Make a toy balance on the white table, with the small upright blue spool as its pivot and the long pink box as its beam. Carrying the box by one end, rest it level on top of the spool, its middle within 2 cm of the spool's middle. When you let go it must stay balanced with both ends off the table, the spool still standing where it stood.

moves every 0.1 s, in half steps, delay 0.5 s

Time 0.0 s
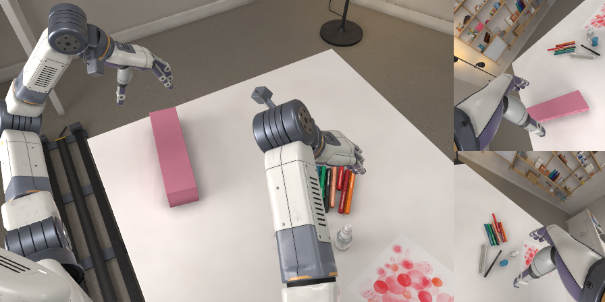C551 R534661365500600500590500544096t515488623i521606624m504606625r487607622l472604602e516639275 L443659422500600500410500456096t515512623i521394624m504394625r487393622l472396602e366671414

hold
R502500485 L500512508500502500500
R505500461 L499534523500504500500
R510500428 L499564544500506500500
R513500404 L500588559500510500500
R516500387 L500606571500512500500
R515500383 L498610575500512500500
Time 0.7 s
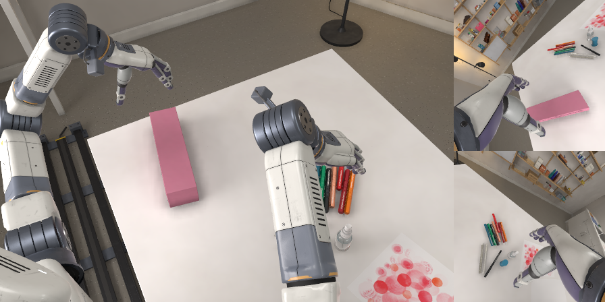C551 R534661364500600500590500544096t515488623i521606624m504606625r487607622l472604602e516639274 L443659423500600500410500457096t515512623i521394624m504394625r487393622l472396602e366672414

R515500380 L498612575500512500500
R514500382 L498612575500512500500e488554481
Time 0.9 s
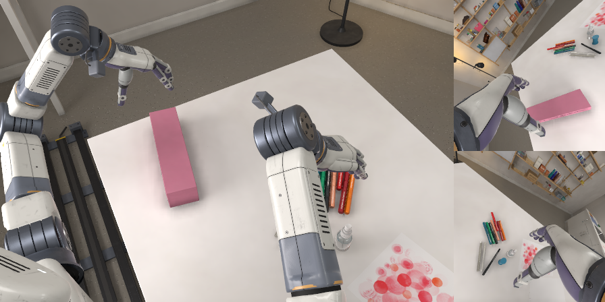C551 R535661358500600500590500544096t515488623i521606624m504606625r487607622l472604602e519639268 L443665426500600500409500459096t515512623i521394624m504394625r487393622l472396602e365677414

R513500390 L500606571501512499500
R513498404 L497598565503510500500
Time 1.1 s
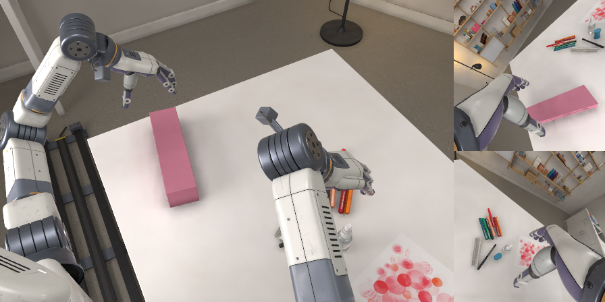C551 R537661348500600501590499543096t515488623i521606624m504606625r487607622l472604602e524640258 L443674433500600500407500462096t515512623i521394624m504394625r487393622l472396602e365685413

R511500423 L498584554503508500500
R508500444 L498566542500506500500
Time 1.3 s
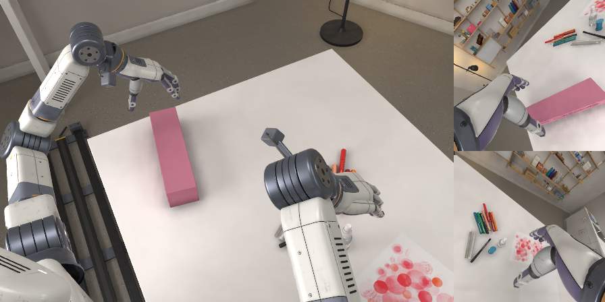C551 R538661336501600501590499543096t515488623i521606624m504606625r487607622l472604602e527641247 L443685440500600499406500466096t515512623i521394624m504394625r487393622l472396602e364692411

R504500466 L502546528
R502500485 L501526516
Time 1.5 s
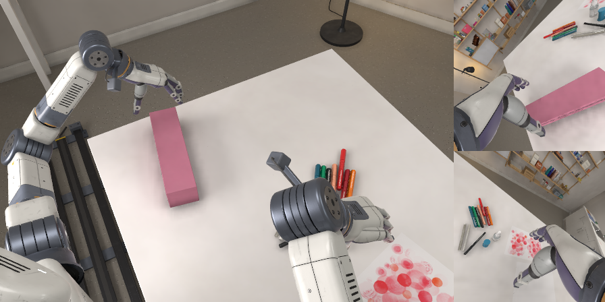C551 R540661325501600501590499543096t515488623i521606624m504606625r487607622l472604602e528643237 L442696447500600499405500470096t515512623i521394624m504394625r487393622l472396602e363696409

L500512506
R500500500 L500502503
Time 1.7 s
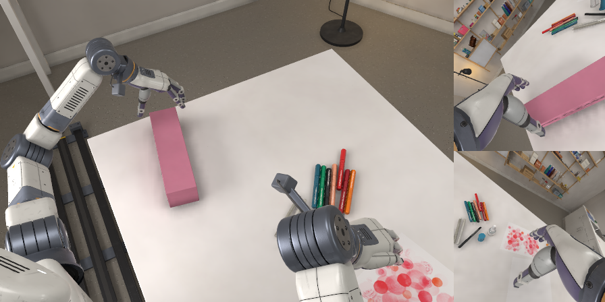C551 R541661317500600501590499544096t515488623i521606624m504606625r487607622l472604602e529644229 L442704453500600500404500473096t515512623i521394624m504394625r487393622l472396602e362699408

hold
hold
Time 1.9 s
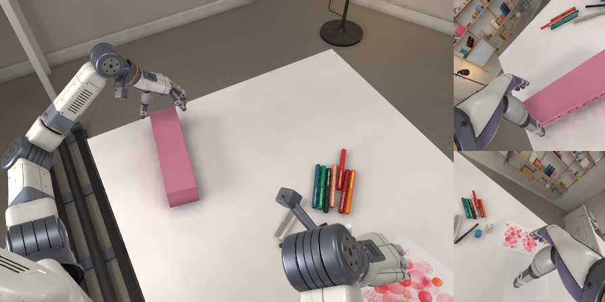C551 R541661313500600501590500543096t515488623i521606624m504606625r487607622l472604602e528645225 L442710456500600499403500474096t515512623i521394624m504394625r487393622l472396602e363700408

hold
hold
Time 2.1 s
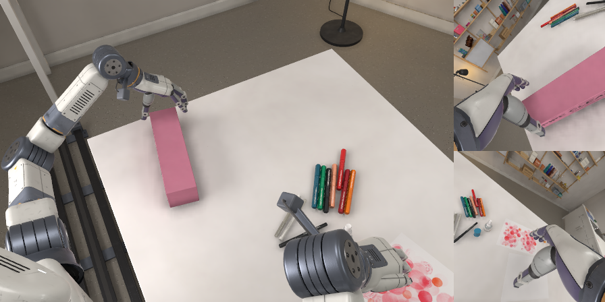C551 R541661312500600500590500544096t515488623i521606624m504606625r487607622l472604602e528645225 L442711457500600499403500474096t515512623i521394624m504394625r487393622l472396602e363700408

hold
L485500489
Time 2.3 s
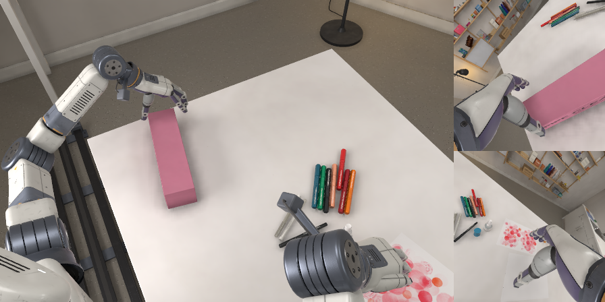C551 R541661312500600500590500544096t515488623i521606624m504606625r487607622l472604602e528645225 L442711457500600499403500474096t515512623i521394624m504394625r487393622l472396602e363700408

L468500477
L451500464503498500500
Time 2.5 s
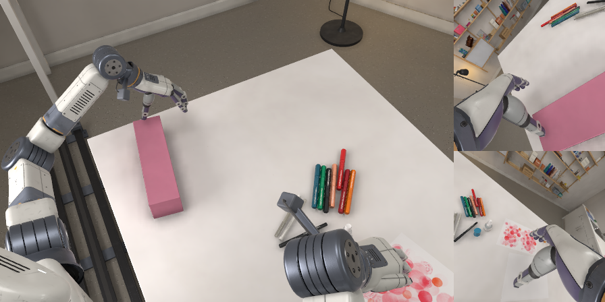C551 R541661312500600500590500544096t515488623i521606624m504606625r487607622l472604602e528645225 L442711457500600499403500474096t515512623i521394624m504394625r487393622l472396602e363700408

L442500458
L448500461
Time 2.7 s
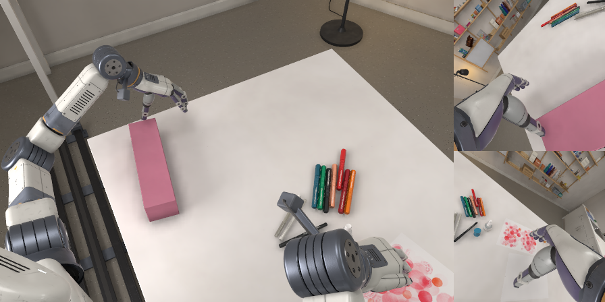C551 R541661312500600500590500544096t515488623i521606624m504606625r487607622l472604602e528645225 L442711457500600499403500474096t515512623i521394624m504394625r487393622l472396602e363700408

L459500470
L475500482499500501500
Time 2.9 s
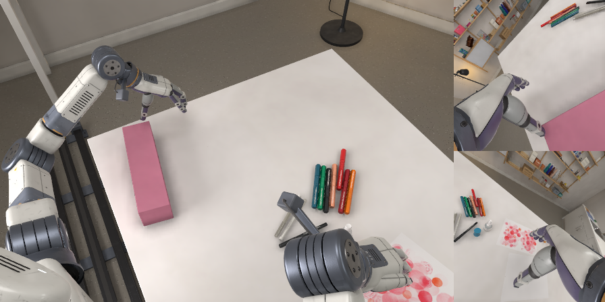C551 R541661312500600500590500544096t515488623i521606624m504606625r487607622l472604602e528645225 L440711455500600499403500474096t515512623i521394624m504394625r487393622l472396602e362703406

L488500490
L496500496
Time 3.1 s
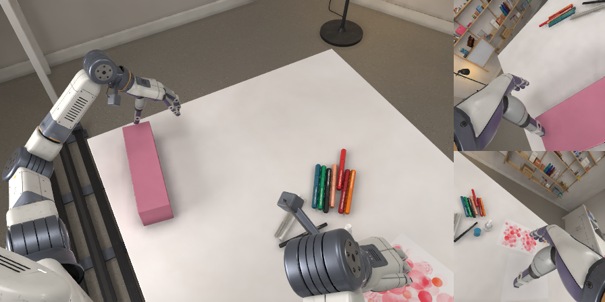C551 R541661312500600500590500544096t515488623i521606624m504606625r487607622l472604602e528645225 L434711451501600501404501473096t515512623i521394624m504394625r487393622l472396602e360709403

hold
hold
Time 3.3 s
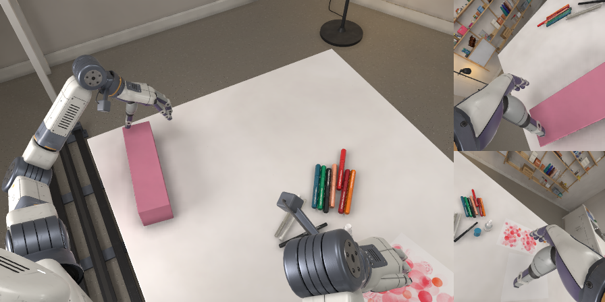C551 R541661312500600500590500544096t515488623i521606624m504606625r487607622l472604602e528645225 L430711448501600501404501473096t515512623i521394624m504394625r487393622l472396602e359712400

hold
L489504491500498500500
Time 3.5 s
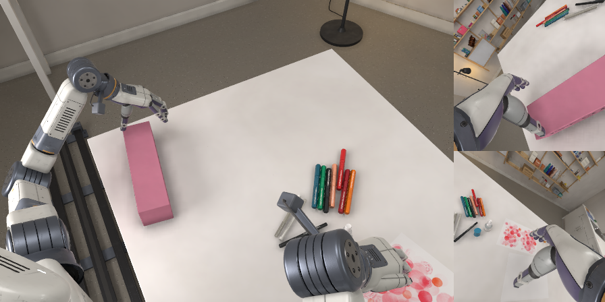C551 R541661312500600500590500544096t515488623i521606624m504606625r487607622l472604602e528645225 L428711447500600501404501473096t515512623i521394624m504394625r487393622l472396602e358713399

L480506484e488512484
L475508482499498501500
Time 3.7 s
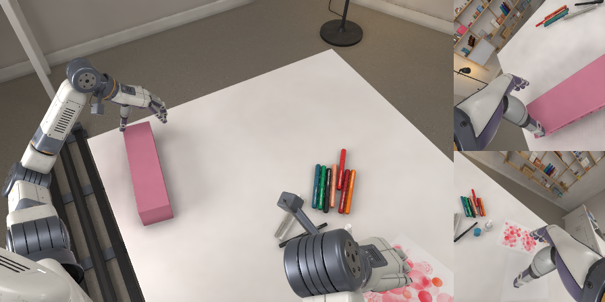C551 R541661312500600500590500544096t515488623i521606624m504606625r487607622l472604602e528645225 L428711447500600501404500473096t515512623i521394624m504394625r487393622l472396602e358713399

L482508486497498500500
L492518494
L497532497
L500546500
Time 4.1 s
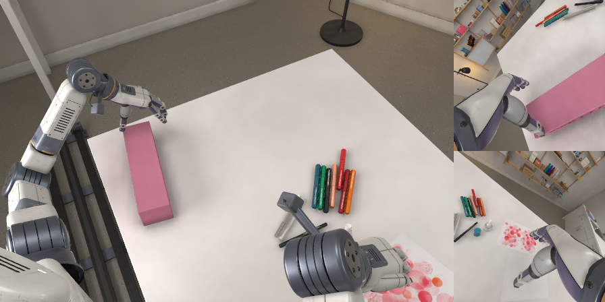C551 R541661312500600500590500544096t515488623i521606624m504606625r487607622l472604602e528645225 L427711446500600501404500473096t515512623i521394624m504394625r487393622l472396602e357715398

L500550500
L500542500
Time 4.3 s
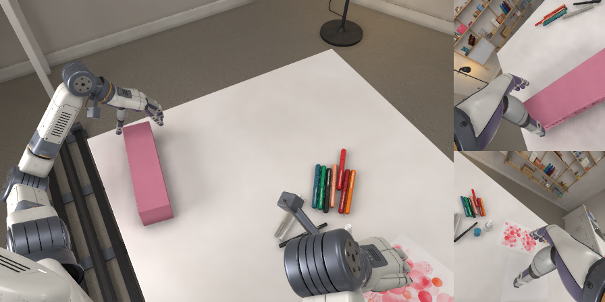C551 R541661312500600500590500544096t515488623i521606624m504606625r487607622l472604602e528645225 L425712444500600500404500472096t515512623i521394624m504394625r487393622l472396602e356716396

L500528500
L500514500
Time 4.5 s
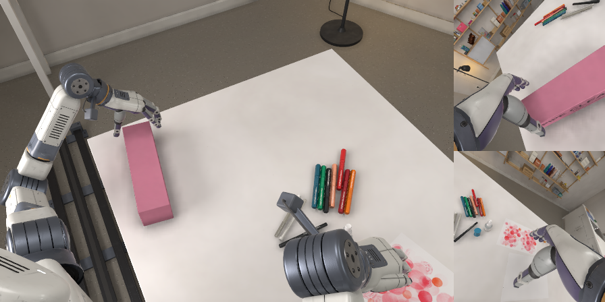C551 R541661312500600500590500544096t515488623i521606624m504606625r487607622l472604602e528645225 L424714443500600499404500471096t515512623i521394624m504394625r487393622l472396602e356717395

hold
hold
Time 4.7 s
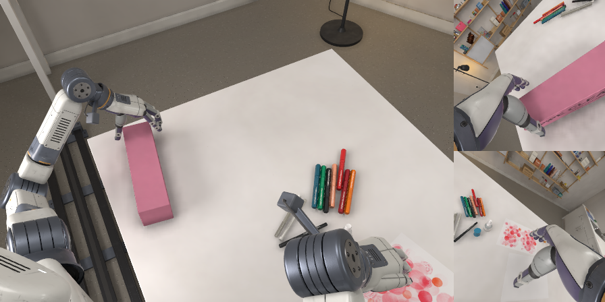C551 R541661312500600500590500544096t515488623i521606624m504606625r487607622l472604602e528645225 L424718443500600499404500471096t515512623i521394624m504394625r487393622l472396602e356720392

hold
Li500505501m500505500r500505500l500503502
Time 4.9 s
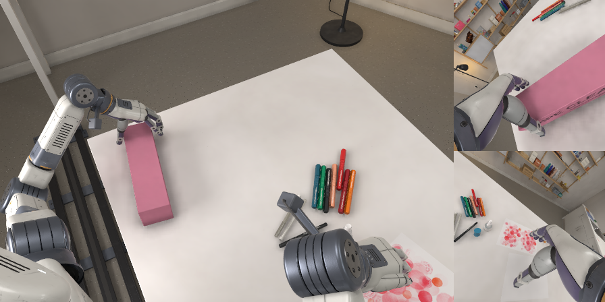C551 R541661312500600500590500544096t515488623i521606624m504606625r487607622l472604602e528645225 L424722443500600499404500471096t515512623i521394624m504394625r487393622l472396602e355721391

hold
Li500507501m500505500r500505500l500503502
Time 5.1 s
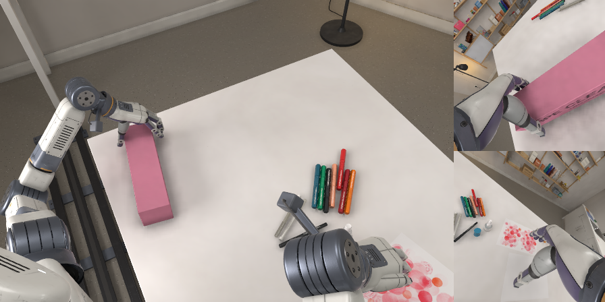C551 R541661312500600500590500544096t515488623i521606624m504606625r487607622l472604602e528645225 L424723443500600499404500471096t515512623i521394624m504394625r487393622l472396602e355722391

Li500506500m500505500r500505500l500504502
Li500505500m500505500r500505500
Li500504500m500505500r500505500l500503502
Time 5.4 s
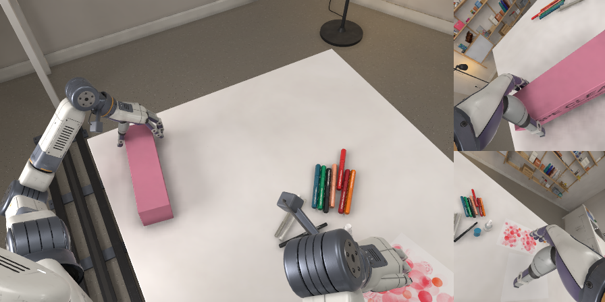C551 R541661312500600500590500544096t515488623i521606624m504606625r487607622l472604602e528645225 L424723443500600499404500471096t515512623i521396625m504395625r487394622l472396602e355722391

Li500505500m500505500r500505500
Li500505500m500505500r500505500l500502501
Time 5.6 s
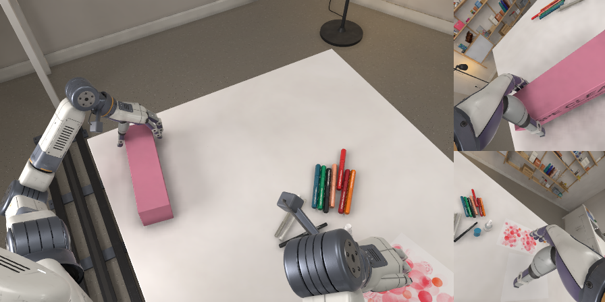C551 R541661312500600500590500544096t515488623i521606624m504606625r487607622l472604602e528645225 L424723443500600499404500471096t515512623i521400625m504399625r488398622l472399604e355722391

Li500504500m500505500r500505500l501505502
Li500505500m500505500r500505500l500505502
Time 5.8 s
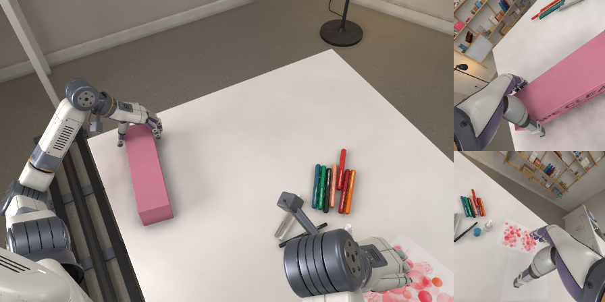C551 R541661312500600500590500544096t515488623i521606624m504606625r487607622l472604602e528645225 L424723443500600499404500471094t515512623i521404625m504402625r488401622l472401605e355722391

Li500505500m500505500r500505500
Li500499500m500505500r500505500l500505501
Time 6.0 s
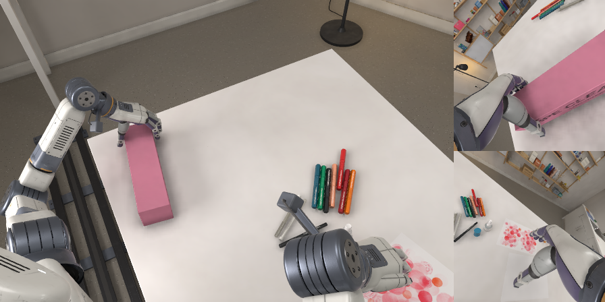C551 R541661312500600500590500544096t515488623i521606624m504606625r487607622l472604602e528645225 L424723443500600499404500471092t515512623i521407626m504405625r488404622l472403606e355722391

Li500498500m500505500r500505500l500507501
Lt500498501i500501500m499500500r500505500
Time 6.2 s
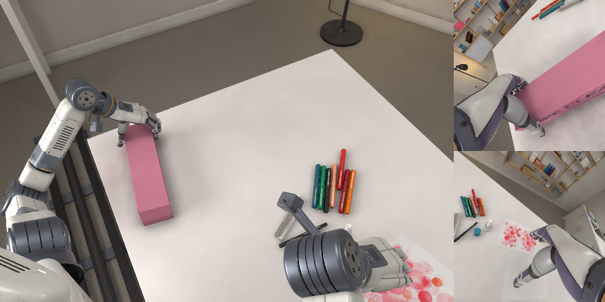C551 R541661312500600500590500544096t515488623i521606624m504606625r487607622l472604602e528645225 L424723443500600499404500471089t515512623i521410625m504408625r488407622l472405607e355722391

Lt500480505i500511500m500504500r500502500
Lt501459505i500521499m500508499r500504500
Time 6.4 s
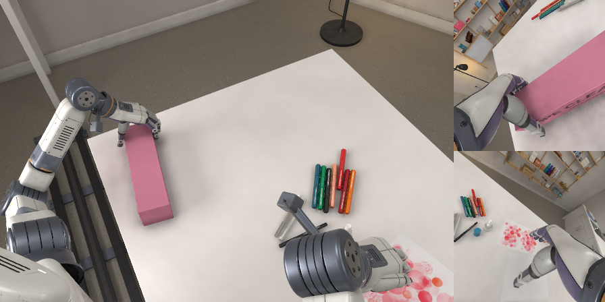C551 R541661312500600500590500544096t515488623i521606624m504606625r487607622l472604602e528645225 L424723443500600499404500471087t515513623i521412625m504411625r488411622l472408608e355722391

Lt501447502i499526497m501513498r500507500l501504501
Lm501514498l501505501
L500494500t498456499i499527496m501515497
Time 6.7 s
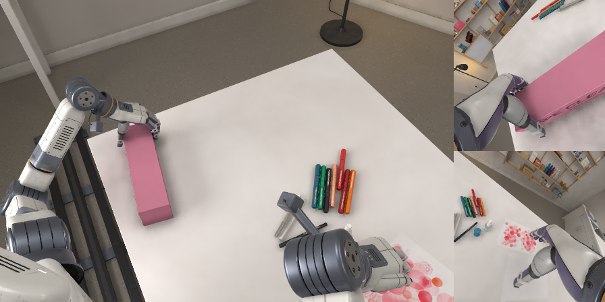C551 R541661312500600500590500544096t515488623i521606624m504606625r487607622l472604602e528645225 L424723443500600499404500471087t515514622i521410625m504413625r488413622l472413609e355722391

L500482500i500528496
L501458501t496460498r501508499
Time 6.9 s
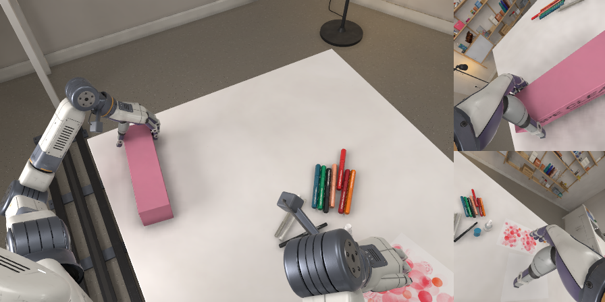C551 R541661312500600500590500544096t515488623i521606624m504606625r487607622l472604602e528645225 L424723443500600499404500472084t516512623i521413625m504412625r487413622l472414609e355722391

L501434501497500500500
L506412497496500498500
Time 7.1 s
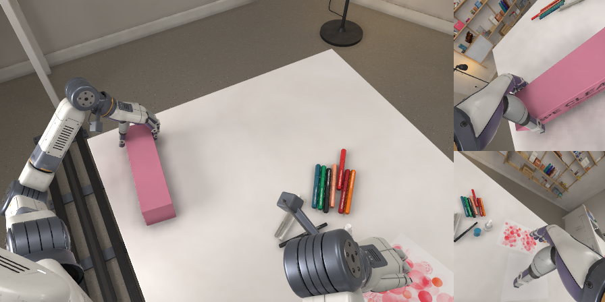C551 R541661312500600500590500544096t515488623i521606624m504606625r487607622l472604602e528645225 L424723443500600499404500472076t518503626i521412625m504412625r487413622l472413609e355722391

L516398491493500498500
L533408483t495460499r501509500l501505501
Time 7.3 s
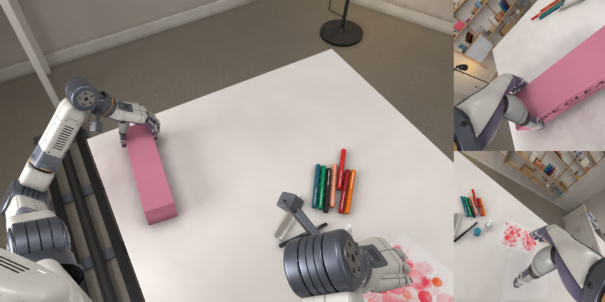C551 R541661312500600500590500544096t515488623i521606624m504606625r487607622l472604602e528645225 L424723443500600499404500472074t518501626i520412625m504412625r487413622l472414609e356721391

L546436477
L546470477
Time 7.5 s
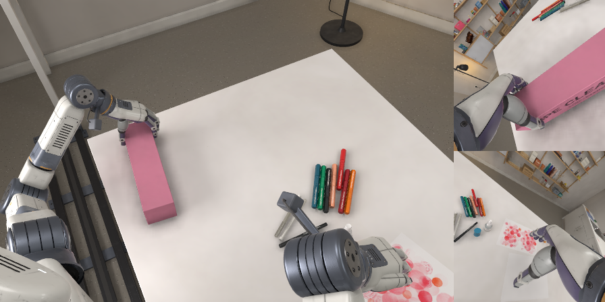C551 R541661313500600500590500544096t515488623i521606624m504606625r487607622l472604602e528645225 L424718444500600500404500472073t518501626i520412625m504413625r487413622l472414609e356718394

L533488483
L519496491t495460499r501508499
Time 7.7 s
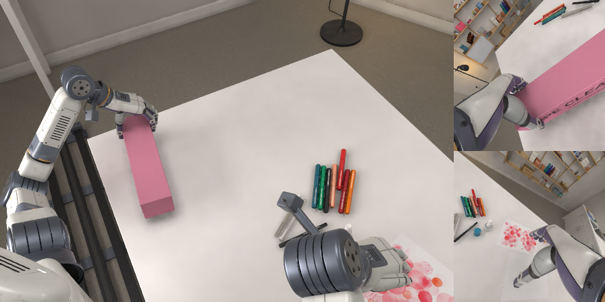C551 R541661312500600500590500544096t515488623i521606624m504606625r487607622l472604602e528645225 L425710443501600498404500472073t518501625i521413625m504413625r487413622l472414609e358713399

hold
hold
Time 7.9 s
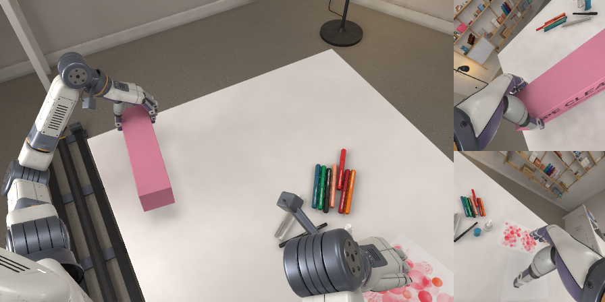C551 R541661312500600500590500544096t515488623i521606624m504606625r487607622l472604602e528645225 L428701441501600497404500472073t517501625i521413625m504413625r487413622l472413609e359708403

hold
L520500490
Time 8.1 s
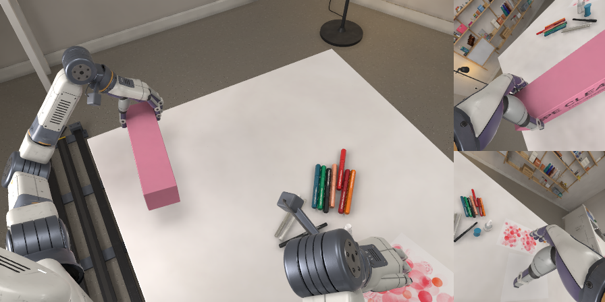C551 R541661312500600500590500544096t515488623i521606624m504606625r487607622l472604602e528645225 L433699439500600497404499472074t517502625i521413625m504413625r487413622l472413609e360706404

L542500478500502500500
L572500464500504500500t495461499m501514498r501509500l501506501e503460519
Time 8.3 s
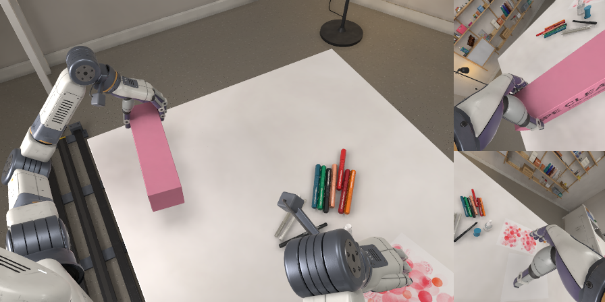C551 R541661312500600500590500544096t515488623i521606624m504606625r487607622l472604602e528645225 L434698438500600497404499472074t516502625i521413625m504413625r487413622l472413609e360705404

L591498455500504500500
L603498449500504500500
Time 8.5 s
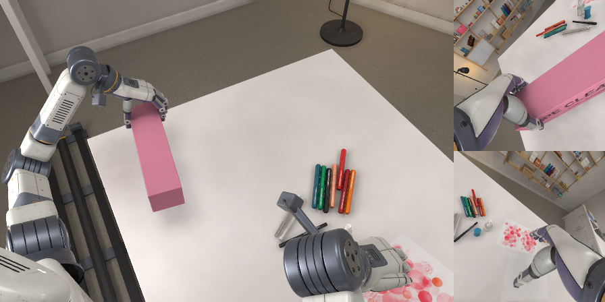C551 R541661312500600500590500544096t515488623i521606624m504606625r487607622l472604602e528645225 L434698438501600496404500472074t516502625i521413625m504413625r487413622l472413609e360706404

L604498448499504499500
L606498447499504499500
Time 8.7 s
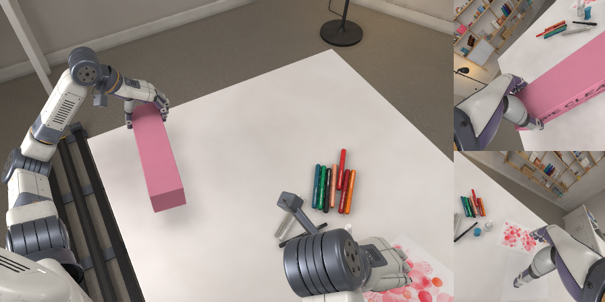C551 R541661312500600500590500544096t515488623i521606624m504606625r487607622l472604602e528645225 L438698437501600497404500472074t516502625i521413625m504413625r487413622l472413609e360704405

L604498445499504499500
L604498448501504499500
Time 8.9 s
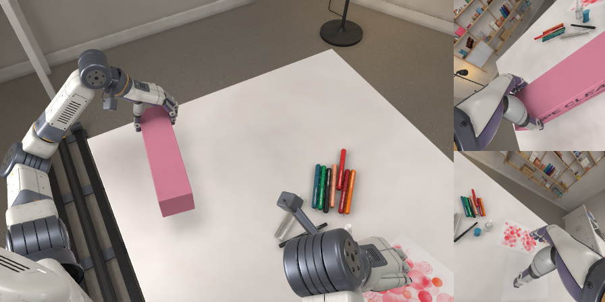C551 R541661312500600500590500544096t515488623i521606624m504606625r487607622l472604602e528645225 L446699433500600497404499473074t515502625i521413625m504413625r487413622l472413609e361699407

L604498448500504497500e560350513
L606498450500504497500e578360505
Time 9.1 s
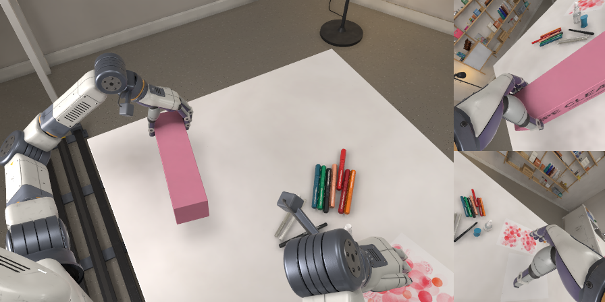C551 R541661312500600500590500544096t515488623i521606624m504606625r487607622l472604602e528645225 L456698428500600497403499475074t515502625i521413625m504413625r487413622l472413609e363691411

L606498447499504499500e596380499
L607498448499504499500t494462499
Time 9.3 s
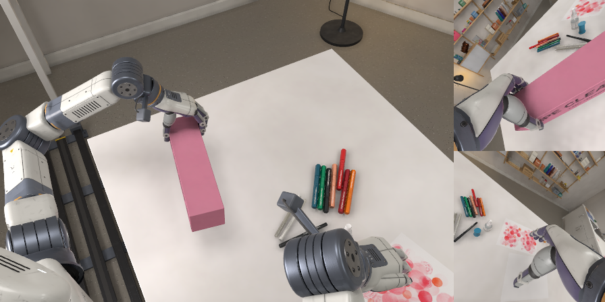C551 R541661313500600500590500544096t515488623i521606624m504606625r487607622l472604602e528645225 L466698423500600497403499476074t515502625i521413625m504413625r487413622l472413609e366678414

L607498448499506499500
L606498447
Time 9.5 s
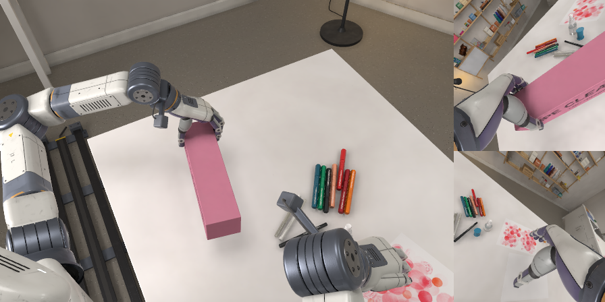C551 R541661312500600500590500544096t515488623i521606624m504606625r487607622l472604602e528645225 L476698418499600498403499477074t515502625i521413625m504413625r487413622l472413609e371663415

L606498447500504497500
L606496447500504497500
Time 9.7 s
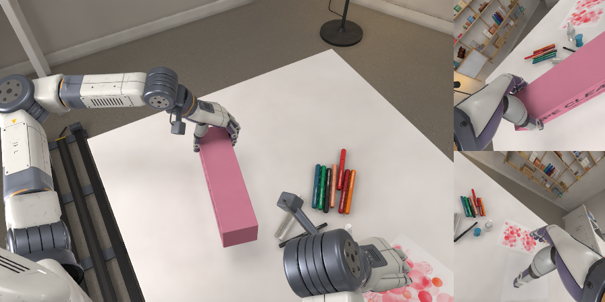C551 R541661312500600500590500544096t515488623i521606624m504606625r487607622l472604602e528645225 L486698413499600498402499479074t515502625i521413625m504413625r487413622l472413609e380651415

L606496447500506497500
L606500447500506500500
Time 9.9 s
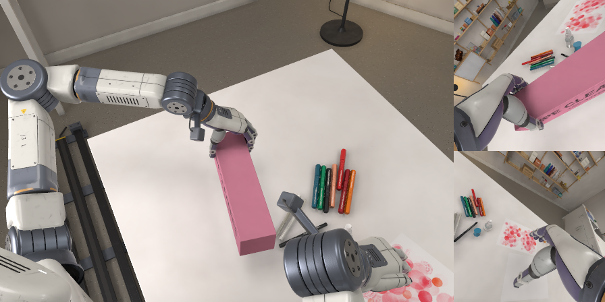C551 R541661312500600500590500544096t515488623i521606624m504606625r487607622l472604602e528645225 L496698408499600497402498480074t514502625i521413625m504413625r487413622l472413609e391642414

L603508449
L591520455499502499500t496462500i500526497m500514498l500507501
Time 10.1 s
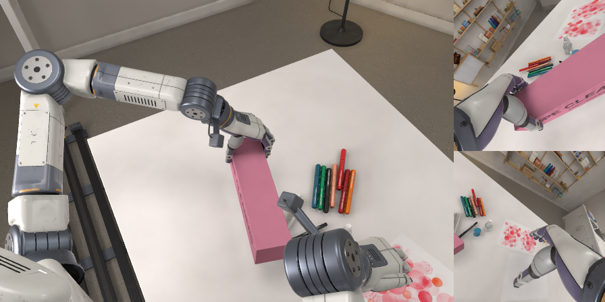C551 R541661312500600500590500544096t515488623i521606624m504606625r487607622l472604602e528645225 L506698403499600498402498482074t514502625i521414625m504413625r487413622l472413609e402636412

L574532462500502497500
L546540477
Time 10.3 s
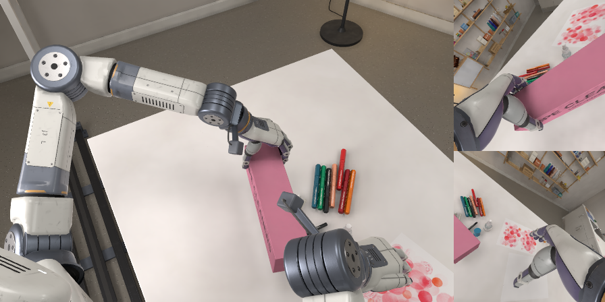C551 R541661312500600500590500544096t515488623i521606624m504606625r487607622l472604602e528645225 L516698398499600498401499484074t514502625i521414625m504413625r487413622l472413609e413632409

L525540488t497462500l500507501e533520497
L507528499
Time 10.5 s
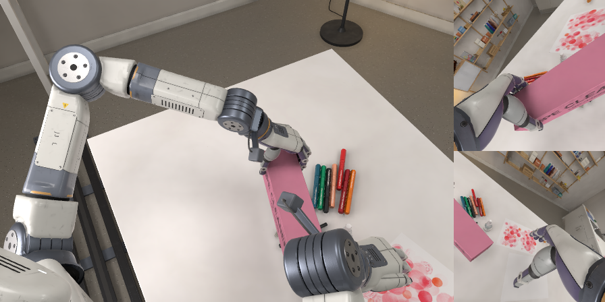C551 R541661312500600500590500544096t515488623i521606624m504606625r487607622l472604602e528645225 L526699393498600498401498485074t514502625i521414625m504413625r487413622l472413609e424631405

L501516501
hold
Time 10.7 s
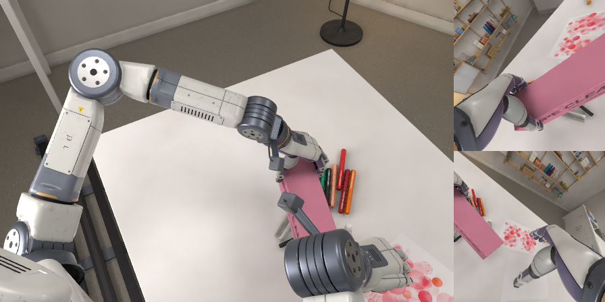C551 R541661312500600500590500543096t515488623i521606624m504606625r487607622l472604602e528645225 L534702389499600498401499486074t514503625i521414626m503413626r487413622l472413609e432632402

L499502499
Lt498462500m501513498
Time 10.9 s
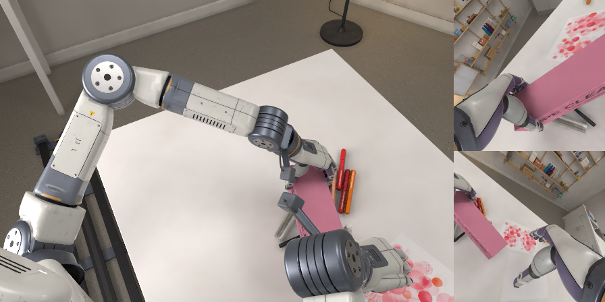C551 R541661312500600500590500544096t515488623i521606624m504606625r487607622l472604602e528645225 L537706387499600499401499486074t514503625i521414626m503414626r487414622l472414609e436633401

hold
hold
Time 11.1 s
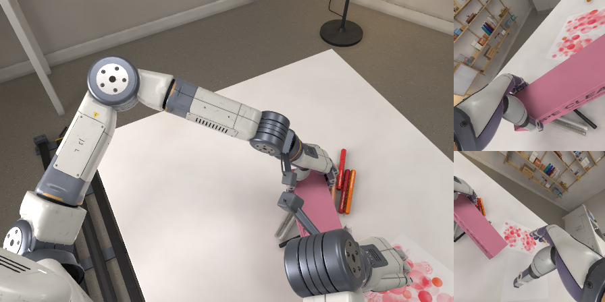C551 R541661313500600500590500544096t515488623i521606624m504606625r487607622l472604602e528645225 L538708387499600498401499486074t514503625i521414626m503414626r487414622l472414609e436634402

L501504499
L501510499497500500500
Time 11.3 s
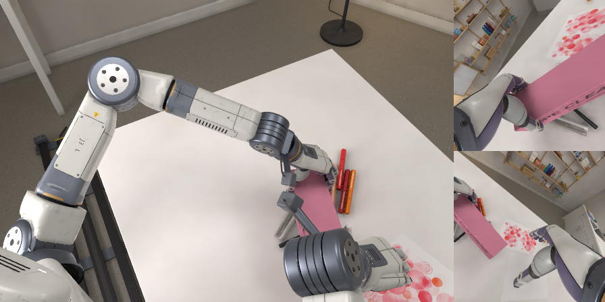C551 R541661312500600500590500544096t515488623i521606624m504606625r487607622l472604602e528645225 L537708387500600498401499486074t514503625i521414626m503414626r487414622l472414609e436635402

L501516499
L500516500t499462500
L500512500
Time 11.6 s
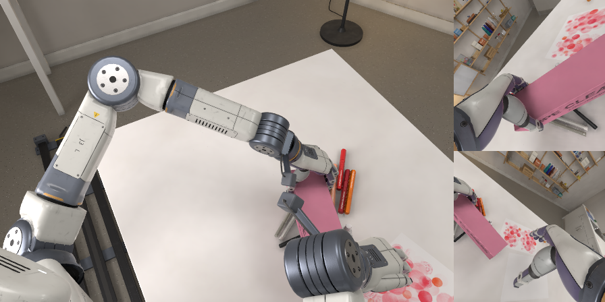C551 R541661312500600500590500544096t515488623i521606624m504606625r487607622l472604602e528645225 L537708387500600499401499486074t515503625i521414626m503414626r487414622l472414609e436634402

L500508500
hold
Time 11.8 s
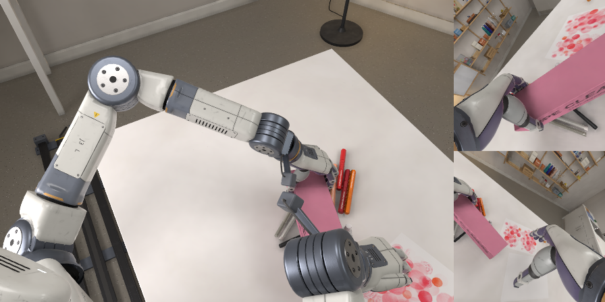C551 R541661312500600500590500544096t515488623i521606624m504606625r487607622l472604602e528645225 L538709387500600498401499486074t515503625i521414626m503414626r487414622l472414609e437635402

hold
L500502500
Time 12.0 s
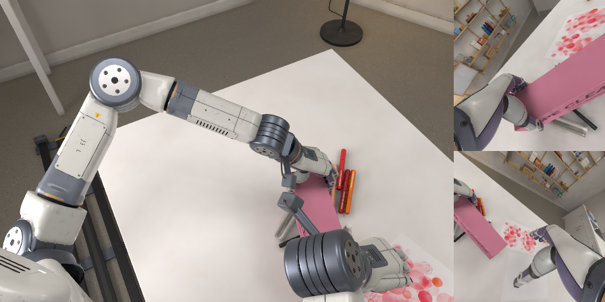C551 R541661312500600500590500544096t515488623i521606624m504606625r487607622l472604602e528645225 L538711387500600498401499486074t515503625i521414626m503414626r487414622l472414609e437636402

hold
hold
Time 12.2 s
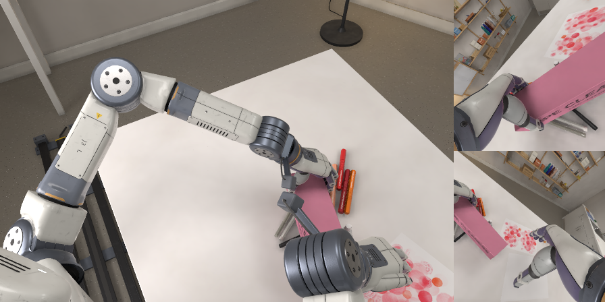C551 R541661312500600500590500544096t515488623i521606624m504606625r487607622l472604602e528645225 L538711387500600498401499486074t516503625i521414626m504414626r487414622l472414609e437636402

Lt498481502i500513499m500507499r501504500l500503501
Lt499500500i500501500m500501500r500500501l500499500
Lt500502500i500498500m500498500r500498500
Lt500502500i500496500m500496500r500496500l501499500
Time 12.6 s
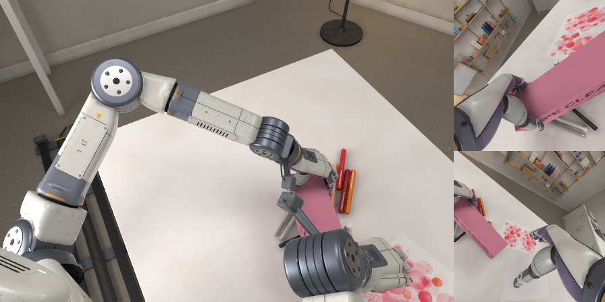C551 R541661312500600500590500544096t515488623i521606624m504606625r487607622l472604602e528645225 L538712387500600497401499486074t516503625i521414626m504414626r487414622l472414609e437636402

Lt500503499i500487500m500483499r500483499l499487496
Lt499503499i500481498m501479499r500479499l499483493
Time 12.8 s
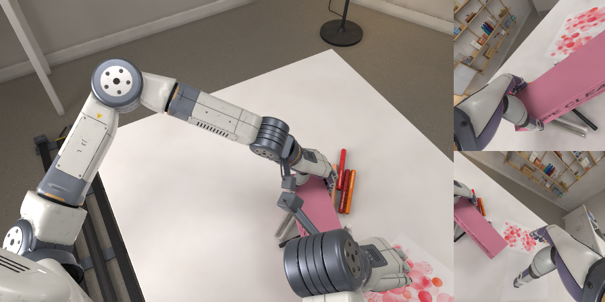C551 R541661312500600500590500544096t515488623i521606624m504606625r487607622l472604602e528645225 L538712387500600497401499486074t516503625i521414626m504414626r487414622l472414609e437636402

Lt499504499i500485498m501484499r500485499l500483491
Lt499503499i500494498m500495499r500495499l501493496
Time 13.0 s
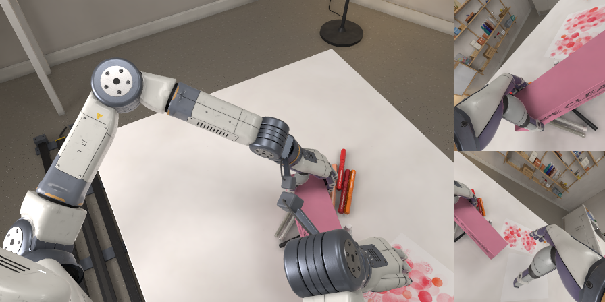C551 R541661312500600500590500544096t515488623i521606624m504606625r487607622l472604602e528645225 L538712387500600497401499486079t516506624i521413626m503413626r487413622l472413609e437636402

Lm500501500l500497498
Lt500499500i500501500
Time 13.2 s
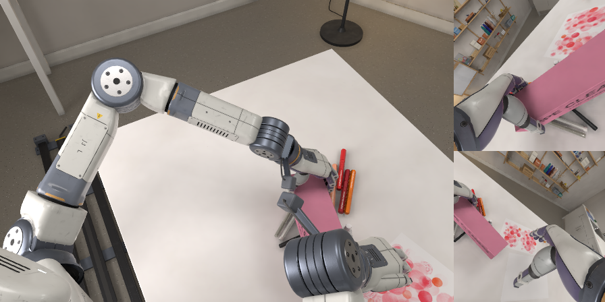C551 R541661312500600500590500544096t515488623i521606624m504606625r487607622l472604602e528645225 L538712387500600497401499486085t516510624i521410626m503410626r487410622l472411609e437636402

L499494499
L499480499
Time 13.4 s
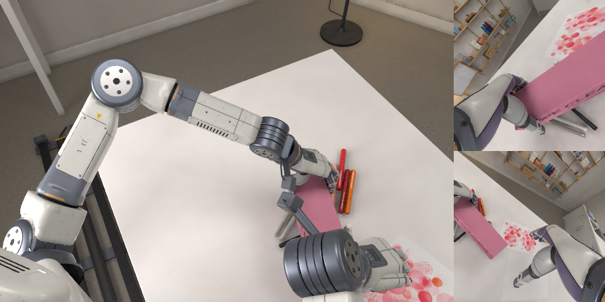C551 R541661312500600500590500544096t515488623i521606624m504606625r487607622l472604602e528645225 L538712387500600497401499486096t515511623i521396625m504394625r487394622l471399604e437636402

L499458499i500496498l500501501
L499434501
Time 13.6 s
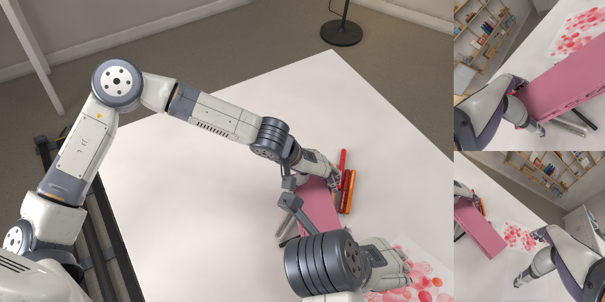C551 R541661312500600500590500544096t515488623i521606624m504606625r487607622l472604602e528645225 L538712387500600497401499486096t515513623i521395624m504392625r487393621l472396602e437636402

L484416504l500501500
L463406512
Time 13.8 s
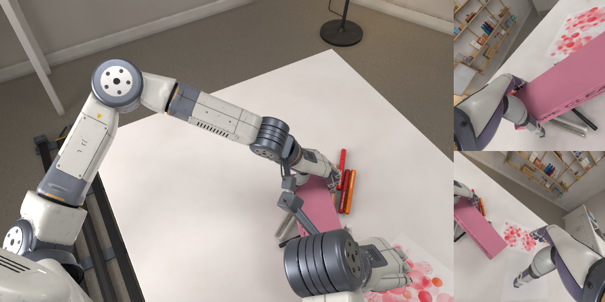C551 R541661312500600500590500544096t515488623i521606624m504606625r487607622l472604602e528645225 L538712387500600497401499486096t515513623i521398625m504393625r487393621l472395602e437636402

L447414516
L443430517
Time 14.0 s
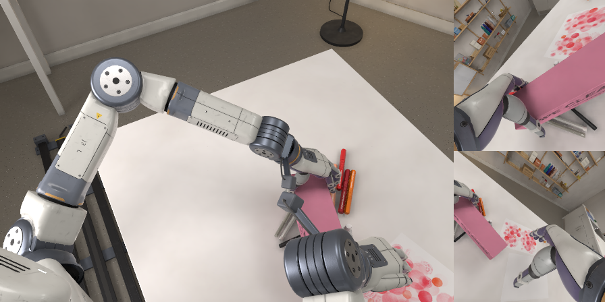C551 R541661312500600500590500544096t515488623i521606624m504606625r487607622l472604602e528645225 L538710387500600497401499486096t515513623i521398626m504393625r487393621l472395602e436635402

L453454513
L468472510501500501500
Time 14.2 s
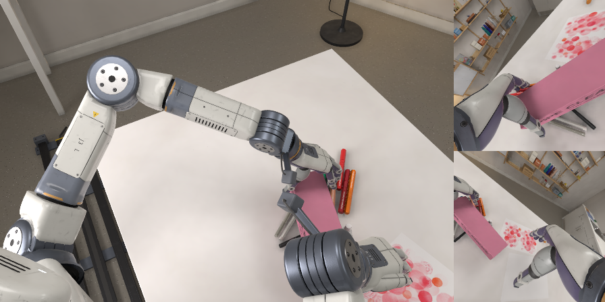C551 R541661312500600500590500544096t515488623i521606624m504606625r487607622l472604602e528645225 L537703387500600497401499486096t515512623i521398625m504393625r487393621l472396602e434633402

L484484506
hold
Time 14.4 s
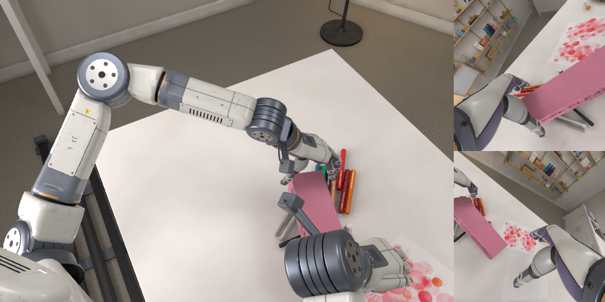C551 R541661312500600500590500544096t515488623i521606624m504606625r487607622l472604602e528645225 L533694388500600497401500486096t515512623i521398625m504393625r487393621l472398604e427630403

hold
hold
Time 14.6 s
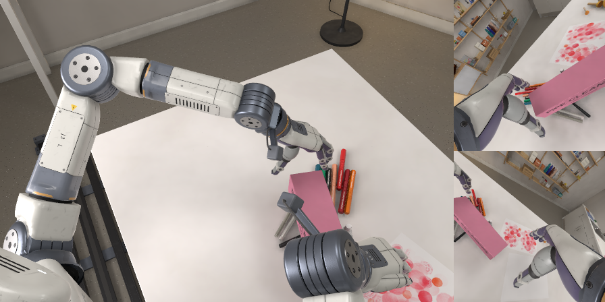C551 R541661312500600500590500544096t515488623i521606624m504606625r487607622l472604602e528645225 L528687390500600497401500486096t515512623i520398625m504393625r487393621l473399604e422629405

hold
hold
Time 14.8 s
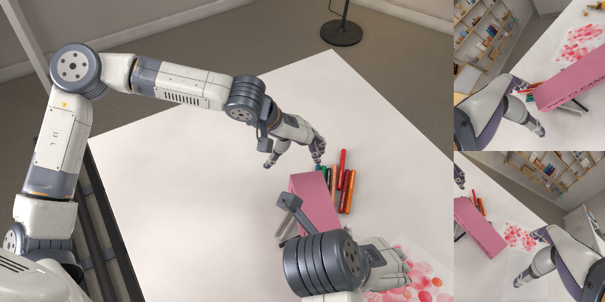C551 R541661312500600500590500544096t515488623i521606624m504606625r487607622l472604602e528645225 L525685391500600498401500486096t515512623i520398625m504393625r487393621l473399604e420628405

hold
hold
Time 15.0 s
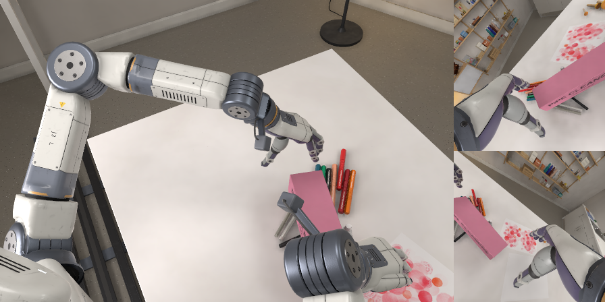C551 R541661312500600500590500544096t515488623i521606624m504606625r487607622l472604602e528645225 L525684391500600498401499486096t515512623i520398625m504393625r487393621l473399604e420628405

hold
hold
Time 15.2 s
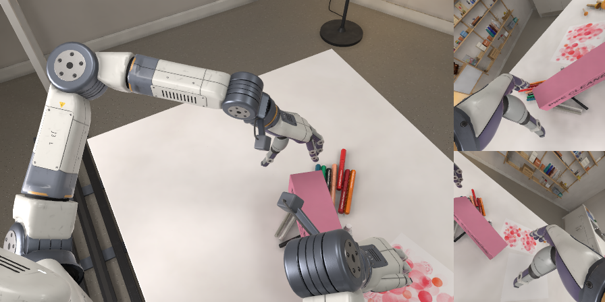C551 R541661312500600500590500544096t515488623i521606624m504606625r487607622l472604602e528645225 L525684391500600498401499486096t515512623i520398625m504393625r487393621l473399604e420628405

hold
hold
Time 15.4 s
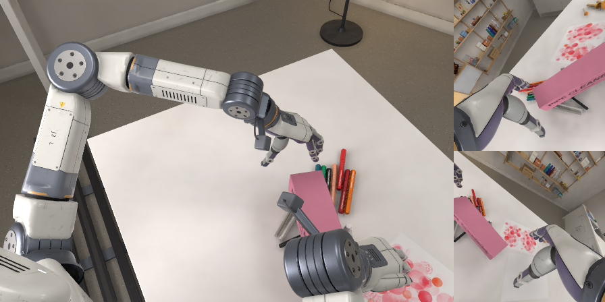C551 R541661312500600500590500544096t515488623i521606624m504606625r487607622l472604602e528645225 L525684391499600498401499486096t515512623i520398625m504393625r487393621l473399604e420628405

hold
hold
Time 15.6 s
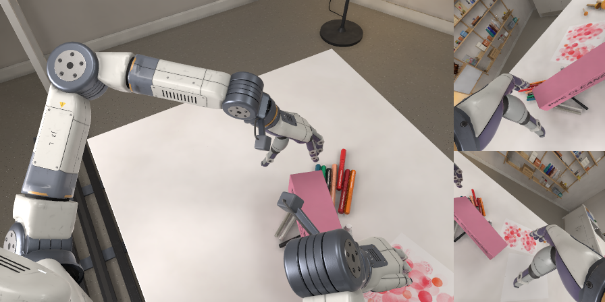C551 R541661312500600500590500544096t515488623i521606624m504606625r487607622l472604602e528645225 L525684391499600498401499486096t515512623i520398625m504393625r487393621l473399604e420628405

hold
hold
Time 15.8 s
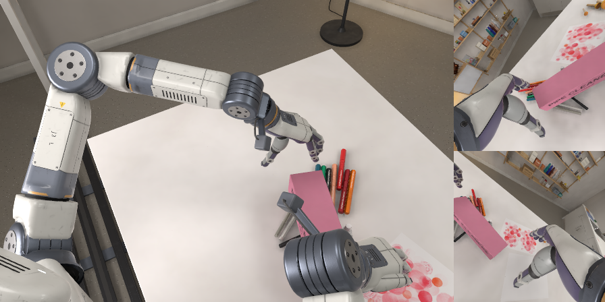C551 R541661312500600500590500544096t515488623i521606624m504606625r487607622l472604602e528645225 L525684391499600498401499486096t515512623i520398625m504393625r487393621l473399604e420628405

done
